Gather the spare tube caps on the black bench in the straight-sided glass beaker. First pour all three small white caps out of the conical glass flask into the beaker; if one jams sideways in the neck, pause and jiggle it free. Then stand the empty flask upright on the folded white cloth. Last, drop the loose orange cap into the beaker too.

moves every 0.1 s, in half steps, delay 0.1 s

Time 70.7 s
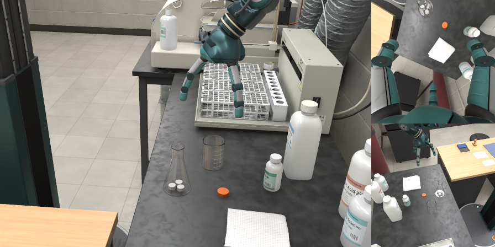C527 R522592462500600500600500493148t500416653i573542653m427542653e485513493

hold
R498504500506498497500t500506500i495497500m505497500
R498512500515496492500t500512500i490494500m510494500
R496520500526494485500t500511500i490494500m510494500
R492528501536490477500t500509500i491495500m509495500
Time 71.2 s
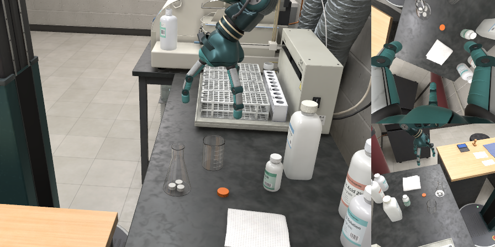C527 R522593462504600507600497495134t500425653i565538653m435538653e485514491

R492530501537490473500t500506500i491495500m509495500
R492530503535492472500t500505500i491495500m509495500e466550466
R493536505540494465500t500505500i491495500m509495500e444592473
R483548512550496447500t500507500i491495500m509495500e420624472
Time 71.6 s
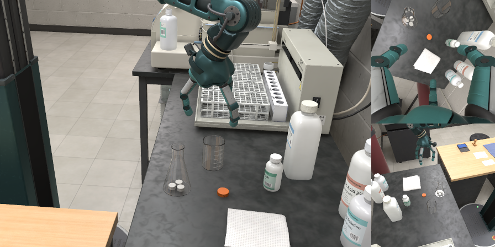C527 R521599463521592533598478498111t500433653i554531653m446531653e478521484

R474556517554502433500t500508500i496498500m504498500
R468552520549510427500t500508500i496498500m504498500
R461550523542520430500t500508500i497498500m503498500
R453544530536530433500t500499500i495497500m505497500
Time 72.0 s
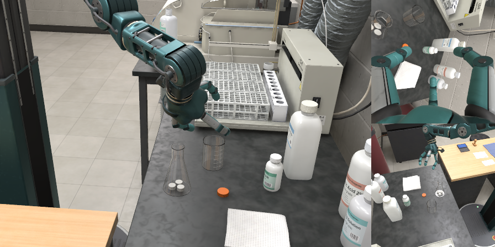C527 R517609468558556560578440481095t500443653i548528653m452528653e460546480

R448538537531538440500t500510499i481489497m519489497
R441532544526542448500t500500499i499500500m501500500
R435530548523546457500t500500499i502501500m498501500
R432526553520550465500t500499500i509505501m491505501
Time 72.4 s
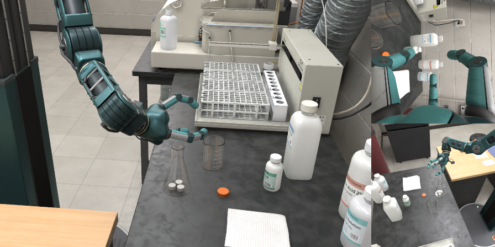C527 R506616475588514546539423450078t500448652i539523652m461522652e436572493

R430524557517552474500
R429520561514552482500
R431520561507550491500
R438520556500548500500
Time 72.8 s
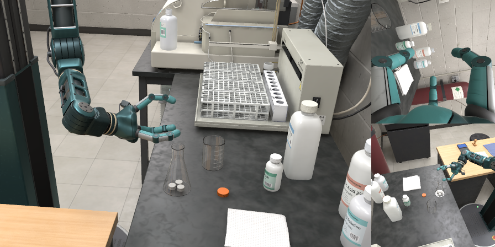C527 R491620486599495511504425434088t500448652i545526653m455526653e417586522

R449516547497540506500
R461512531497528508500
R476508517497518506500
R491504505499508504500
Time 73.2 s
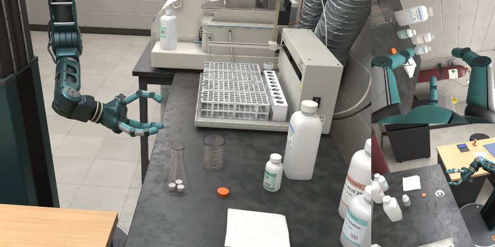C527 R482623494599499486490424436088t500448652i545526653m455526653e409587549

hold
hold
hold
R500504502
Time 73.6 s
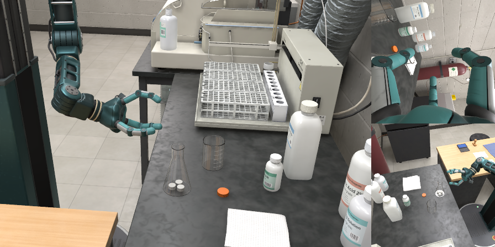C527 R481623494599500483490423437088t500448652i545526653m455526653e409586552

R500512500e500512500
R500526500e500528500
R500540500e500540500
R500552500e500544498
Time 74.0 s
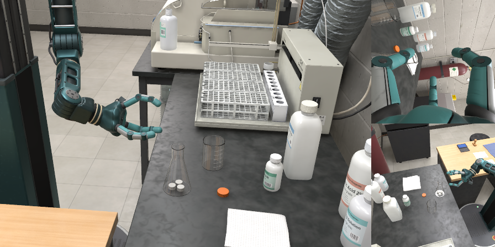C527 R481627494599500484490423437088t500448652i545526653m455526653e409589552

R500554500e501546496
R500548500e500544498
R500542500e500542500
R500540500e500542500
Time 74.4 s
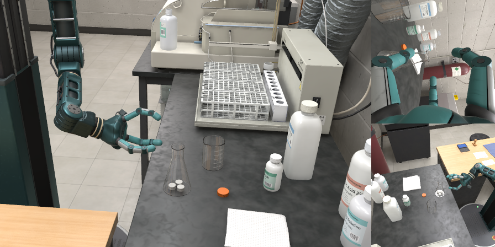C527 R481638494599500484489423437088t500448652i545526653m455526653e409598552

R500540500e500542500
R500542500e500542500
R500542500e500542500
R500540500e500542500
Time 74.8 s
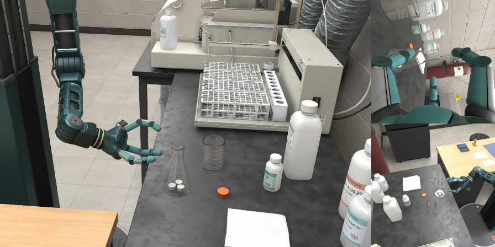C527 R481647494599500484490423437088t500448652i545526653m455526653e409607552

R500540500e500542502
R500534500e499542504
R500520500e499532504
hold
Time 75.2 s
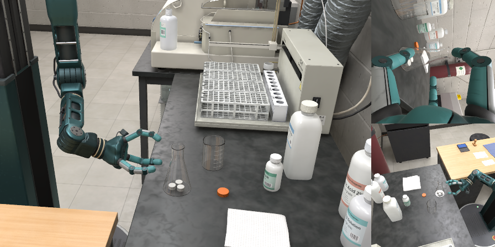C527 R481654494599500484490423437088t500448652i545526653m455526653e409616552

hold
hold
hold
hold
R520506496
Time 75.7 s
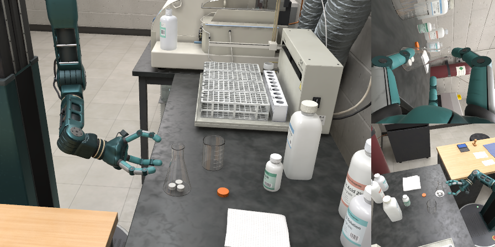C527 R481654494599500484490423437088t500448652i545526653m455526653e409617552

R537512493
R549514490498500500500
R551512490
R547508490
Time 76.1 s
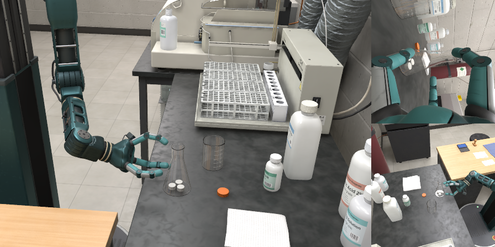C527 R487656493599500484489423437088t500448652i545526653m455526653e408618548

R537506493
R526504495
R518502498
R510500499
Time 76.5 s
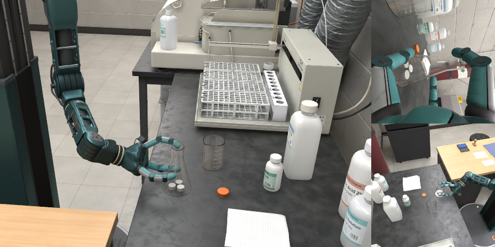C527 R496658491599500484489423437088t500448652i545526653m455526653e409619543

hold
hold
hold
Rm515491500
Rm508495504
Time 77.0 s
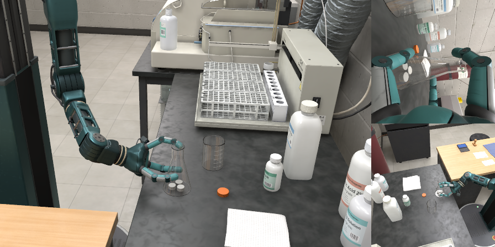C527 R497658491599500484490423437088t500448652i545526653m455526653e409619543

Rm519489496
Rm519489495
Rm519489494
Rm519489493
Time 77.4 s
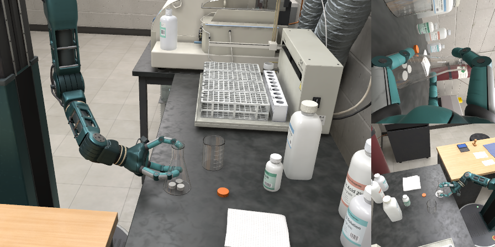C527 R497658491599500484490423437078t500447652i546526653m468518653e409619543

Ri499499500
Rt500502500
hold
hold
R500488502i498499500
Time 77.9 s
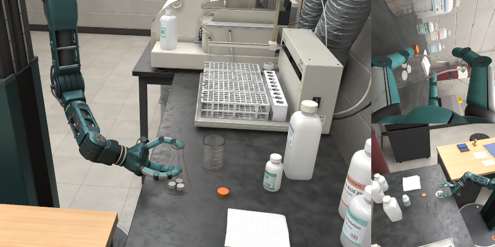C527 R497658491599500484489423438078t500447652i546527653m469518653e409619543

R503476508502500500500
R506468519511500505500
R510466533521498509500
R512466549530494514500
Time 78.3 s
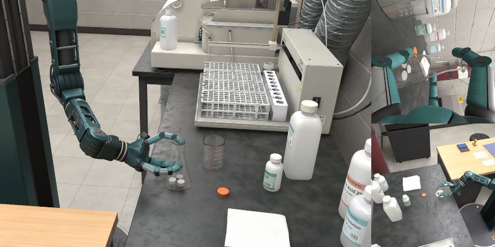C527 R498654492599502483490425435078t500447652i546526653m469518653e407618545

R515470559536490516500
R520474568540488517500
R525478573546486516500
R529482575548484514500
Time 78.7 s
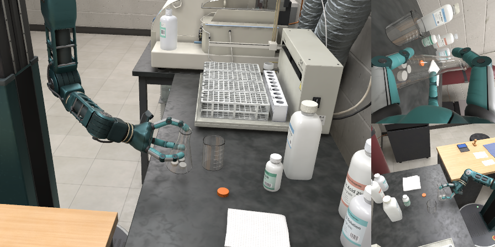C527 R501648505598516491502443418078t500447652i546526653m469518653e404618546

R531486573548482512500
R531488571548482512500
R530490567550484510500
R530494561550488510500
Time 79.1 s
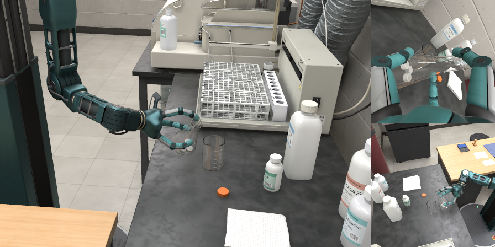C527 R507645521596527510517475405078t500447652i546526653m469518653e406618542

R527496555550488510500
R526498545550490510500
R523500537550492512500
R519500526548496514500
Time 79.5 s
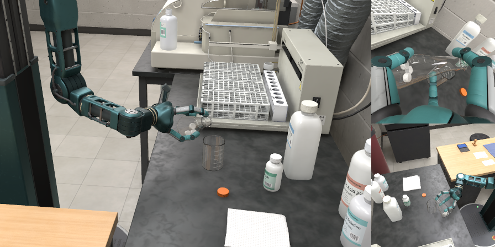C527 R513644533592527528526512404078t500447652i546526653m469518653e411619537

R516500514544498515500
R509500505534498512500
R504500500521498507500
hold
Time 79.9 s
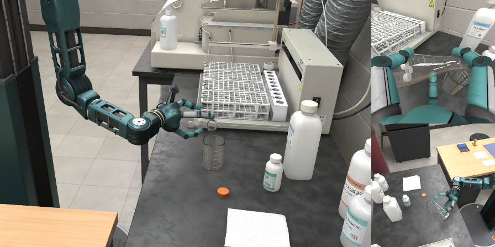C527 R516644537589526538525543413078t500447652i546526653m469518653e416619534

hold
R500498500500502500500
hold
hold
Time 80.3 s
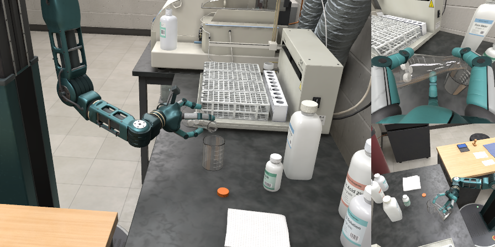C527 R516644537588525539524547415078t500447652i546526653m469518653e416619533

R500498500509500505500
R500494498517500508500
R501490496526500513500
R503488496532500516500
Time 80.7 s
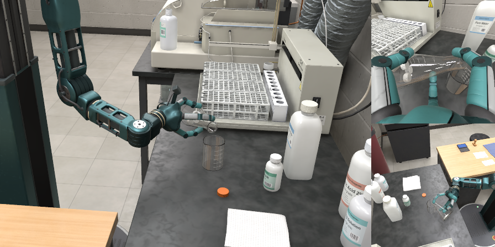C527 R516644537588526540522552418078t500447652i546526653m469518653e416619533

R503488494534500516500
R503488494532500516500
R503488494530500514500
R503490494528500515500
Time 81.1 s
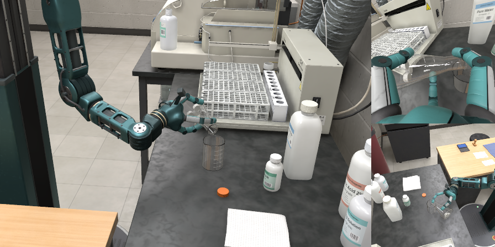C527 R517641536585526547515572432078t500447652i546526653m469518653e418619532

R503492492526500513500
R503492492522500511500
R503492494519500510500
R503492494519500508500
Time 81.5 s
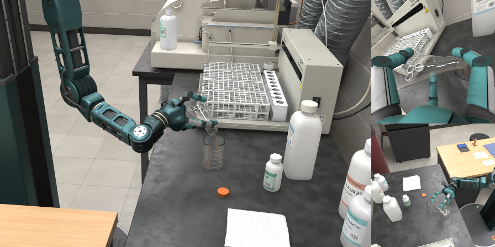C527 R517640535582525551508585447078t500447652i546526653m469518653e420618531

R503494494519500508500
R503494492519500510500
R503494492519500510500
R505494491519500510500
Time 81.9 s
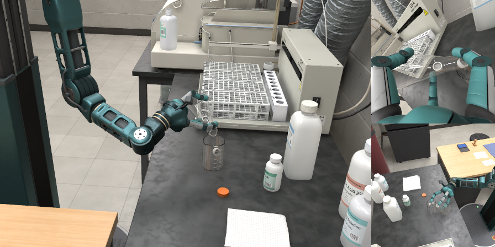C527 R518638533580523555502591459078t500447652i546526653m469518653e421618530

R505494491517500510500
R505494491519502510500
R503494492519502510500
R503494492519500510500
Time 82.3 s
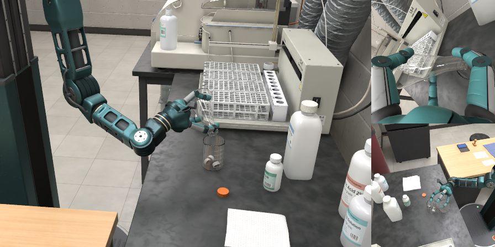C527 R519637531579521558495596472078t500447652i546526653m469518653e422618529

R503496492515500508500
R503498494511500505500
hold
hold
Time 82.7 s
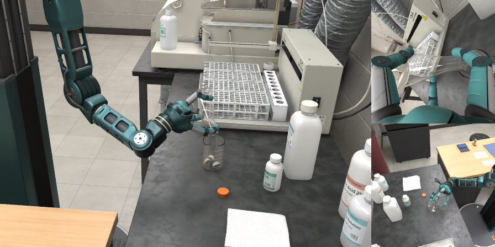C527 R520636530578518560490598483078t500447652i546526653m469518653e423618528

hold
R500498500492504499500
R502498498483506496500
R505496491467514492500
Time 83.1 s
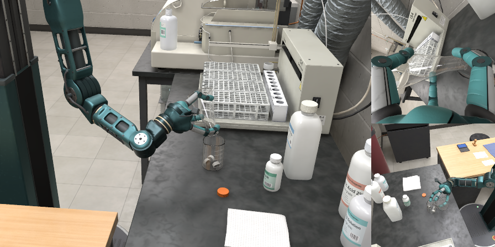C527 R520636530579519559490598482078t500447652i546526653m469518653e423618528

R510494483454520488500
R518494466448524486500
R528494448444528487500
R536494433444530489500
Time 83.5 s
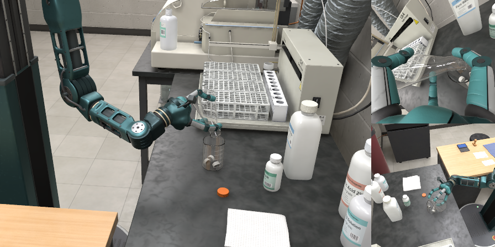C527 R522636525587528541493589455078t500447652i546526653m469518653e419619531

R539496423444530489500
R540496413444530491500
R539498407443530495500
R538498401443532497500
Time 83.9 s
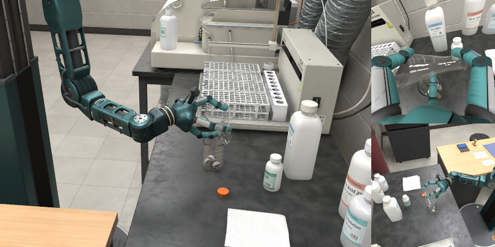C527 R530635509595531509486565425078t500447652i546526653m469518653e421618530

R536500399444532501500
R532502397442530503500
R529504396442528507500
R526506398443526511500
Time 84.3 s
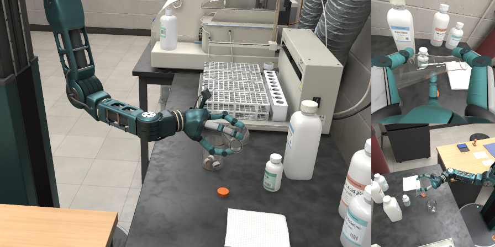C527 R538635486593527475467529410078t500447652i546526653m469518653e427617525

R522508401443526513500
R517512407443524515500
R516514415444522519500
R513518424442520523500
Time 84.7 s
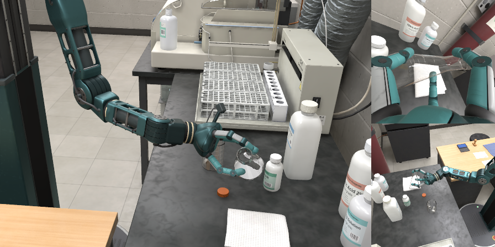C527 R543637465584518449450488414078t500447652i546526653m469518653e434614519

R510522434443518527500
R506528447445514529500
R505532459447512529500
R503540475455508526500
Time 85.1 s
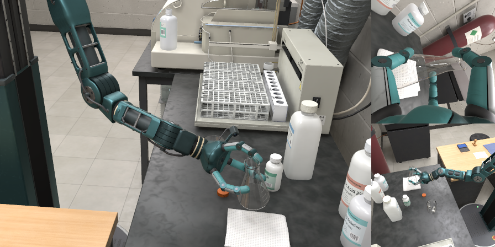C527 R545641450574507433447446435078t500447652i546526653m469518653e441611515

R504544487464504523500
R501540496480502515500
R502532500
R500526500
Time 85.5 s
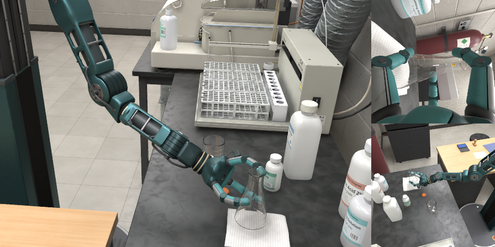C527 R545649446571500430455423455078t500447652i546526653m469518653e447608513

R498520498500500500500
R498510498
hold
hold
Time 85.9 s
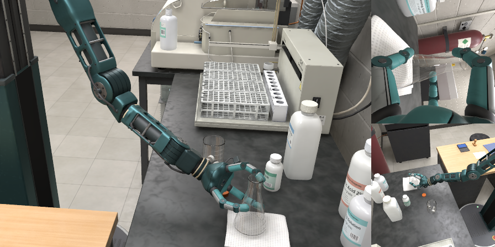C527 R545653446571499430455423455078t500447652i546526653m469518653e449607511

Rm496502500
Rm482511501
Rm480512501
R500502500m480512500
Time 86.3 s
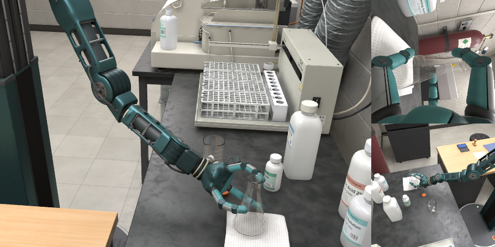C527 R545653446571500430455423455083t500448652i545526653m460523654e449606511

Rm491505499
Rm500500499
Rm504498500
Rm504498500
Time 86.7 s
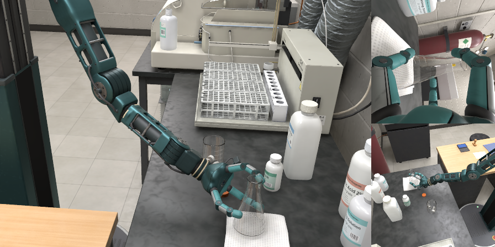C527 R545653446571500430455423455092t500449652i544526653m448530653e449606511

hold
hold
R497498508
R490496519
R482496534
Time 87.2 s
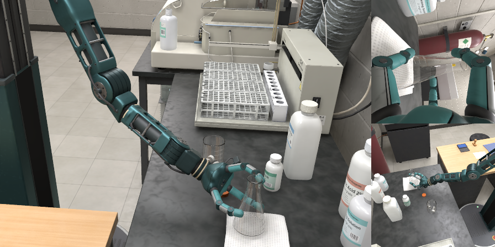C527 R545653446571500430455423455089t500449652i544526653m451528653e449607511

R475490545502500500500
R474490552512502499500m499500500
R476490549524504497500
R483496540540506495500
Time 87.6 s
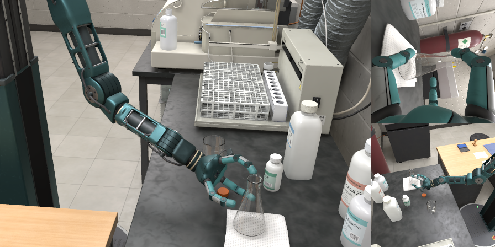C527 R541652455571502430455424452089t500449652i544526653m451528653e439613519

R488502532552508496500
R493506527558512499500
R495510527561512503500
R496512531561514507500
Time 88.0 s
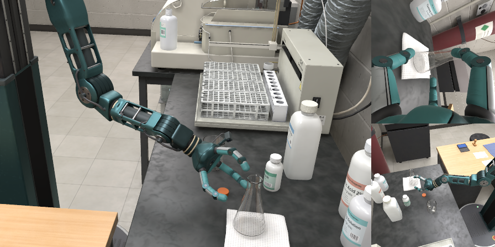C527 R538652462567525430450445433090t500449652i544526653m451529653e434615523

R496514531562514509500
R496514533560516513500
R494516533560518517500
R492516533557520521500
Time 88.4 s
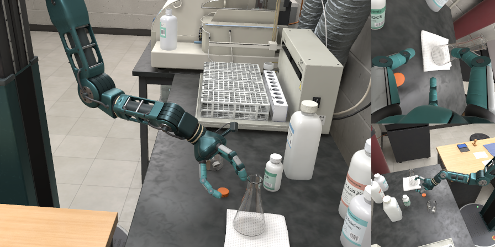C527 R536656469557558442445475420090t500449652i544526653m451529653e437614522

R492514531555522521500
R492512529553524524500
R491510527552528528500
R493508523550532530500
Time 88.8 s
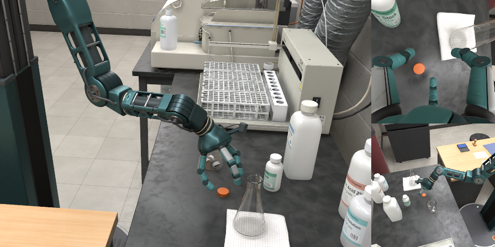C527 R534660477539585463435497424090t500449652i544526653m450529653e443611518

R494506519546534531500
R496504513540536529500
R497504508534536528500
R500504504525528521500
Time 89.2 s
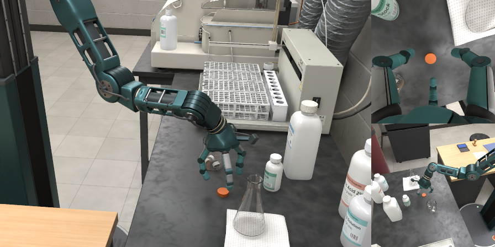C527 R532662481513598488418504443090t500449652i544526653m450529653e453605512

R500502500514518514500
R500500500507510507500
hold
hold
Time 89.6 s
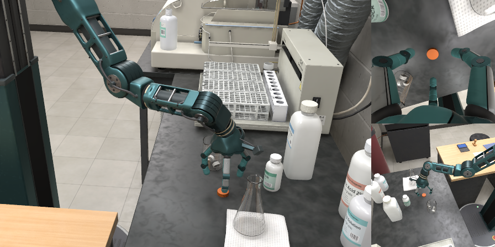C527 R531662482500600500410500456090t500449652i544526653m450529653e459600508

hold
R500514500t500505500i495497500m504498499
R500526500t500511500i490494500m509495499
R500534500t500512500i490494500m510494500
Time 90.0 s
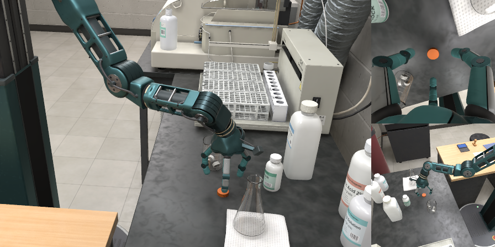C527 R532663482500600500410500457088t500450652i543525653m451528653e459599508

R502534500t500512500i490494500m510494500
R500534500t500505500i495497500m510494500
R500530500i499499500m507496500
R500522500t500508498i489494497m510494498
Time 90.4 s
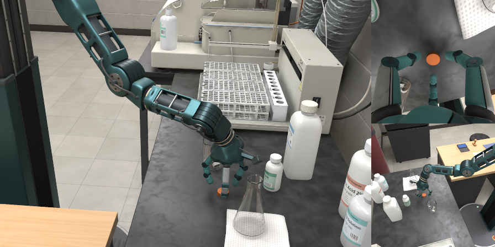C527 R532670482500600500410500457060t500464652i532518653m463521653e460598508

R500514500t500502500i498499500m501499500
R500508500t500501500i498499500m502499500
Ri503502501
hold
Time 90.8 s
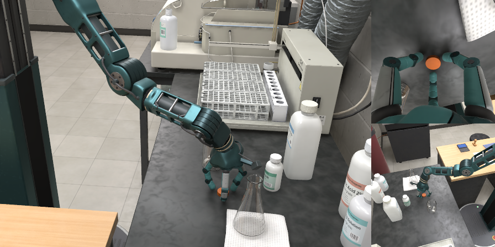C527 R532674482500600500410500457051t500467652i527516652m469518652e461597507

Ri503502500m501499500
Rt500502500i498499500m502499500
Rt500504500i496498500m504498500
hold
Rt500504500i496498500m504498500
Rt500504500i496498500m504498500
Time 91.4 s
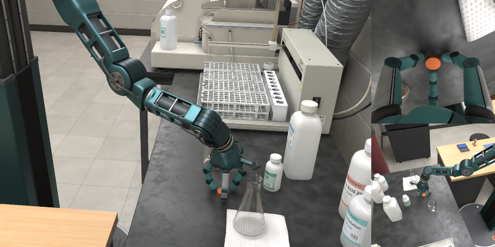C527 R532674482500600500410500457045t500470652i526515652m472516652e461597507

Rt500504500i496498500
Rt500504500i496498500m504498500
Rt500504500i496498500m504498500
Rt500504500i496498500
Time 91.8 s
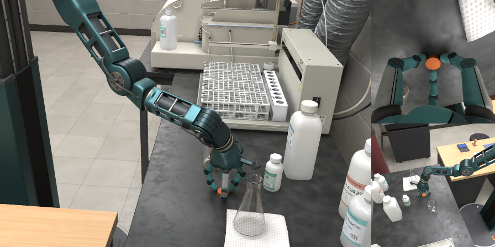C527 R532674482500600500410500457036t500474652i522513652m476514652e461597507

Rt500504500i496498500m504498500
Rt500501499i498499499m502499499
Rt500503498i494497497m506497497
R500500502t500504498i493496497m507496497
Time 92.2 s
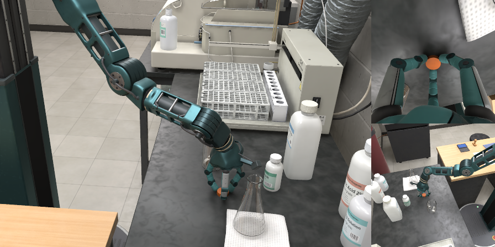C527 R532674482500600500410500457031t500477652i520512652m478512652e461597507

R500490500
R500474500i494497498m506497498
R500446504
R499422510
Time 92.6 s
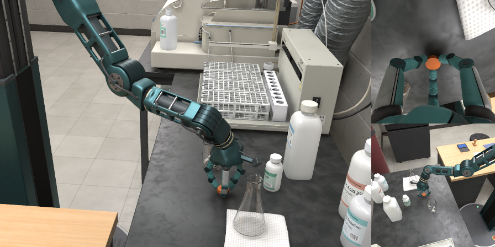C527 R532670483500600500410500457030t500477652i520511652m479512652e460598507

R497410523
R494408537
R491420558
R489438578
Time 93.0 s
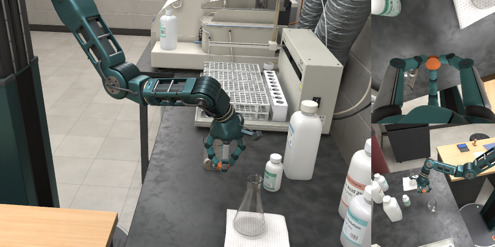C527 R531651488500600500410500457030t500477652i520511652m479512652e457602511

R485464593
R484486601
R484500601
R487508592
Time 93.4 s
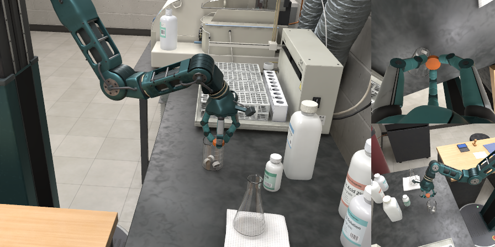C527 R528645508500600500410500457030t500477652i520511652m479512652e453607520

R492516565
R496522535
R497516512
hold
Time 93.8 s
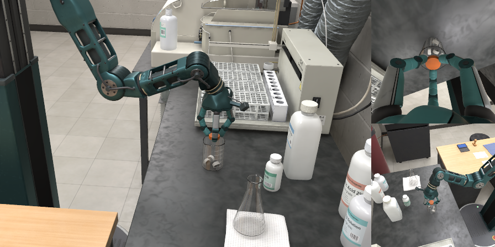C527 R526648520500600500410500457030t500477652i520511652m479512652e449610527

hold
hold
Rt500502499i497498499m503498499
R500498500t500499500i499500500m501500500
Ri501500500m499500500
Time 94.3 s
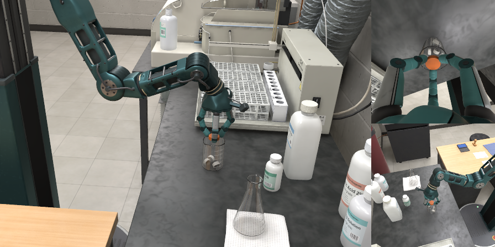C527 R526649520500600500410500457030t500477652i520511652m479512652e449610527

R500494500t500498500i502501500m498501500
R500486500t500498500i502501500m498501500
R500476500t500497500i502501500m498501500
R500458500t500492500i508505500m493504500
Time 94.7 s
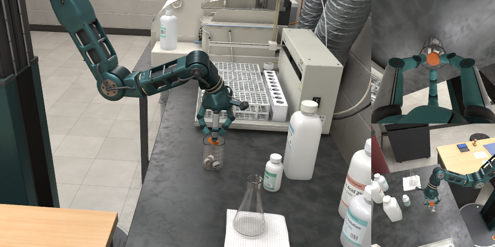C527 R526647520500600500410500456035t500474652i522513652m477513652e449610527

R502444500t500486500i513507500m488507500
R502438500t500487500i512507500
R500442500
R500454500
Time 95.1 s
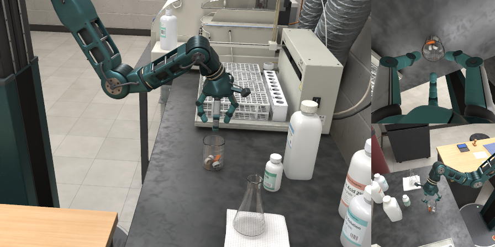C527 R526635520500600500410500457062t500460652i534519653m466520652e453608526

R500472500
R500486500
hold
hold
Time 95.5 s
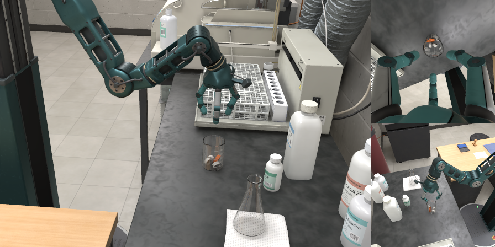C527 R526630520500600500410500456065t500459652i536521653m465520652e455607525

hold
hold
hold
hold
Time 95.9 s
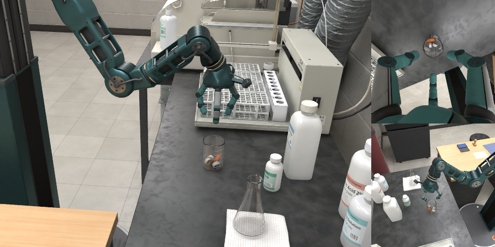C527 R526630520500600500410500457065t500459652i536521653m465520652e455607525

hold
hold
hold
hold
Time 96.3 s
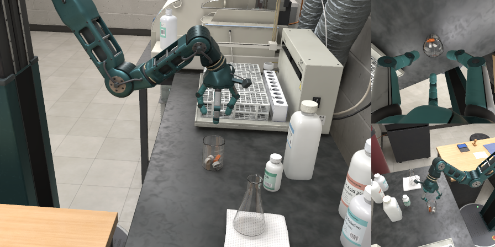C527 R526630520500600500410500457065t500459652i536521653m465520652e455607525

done
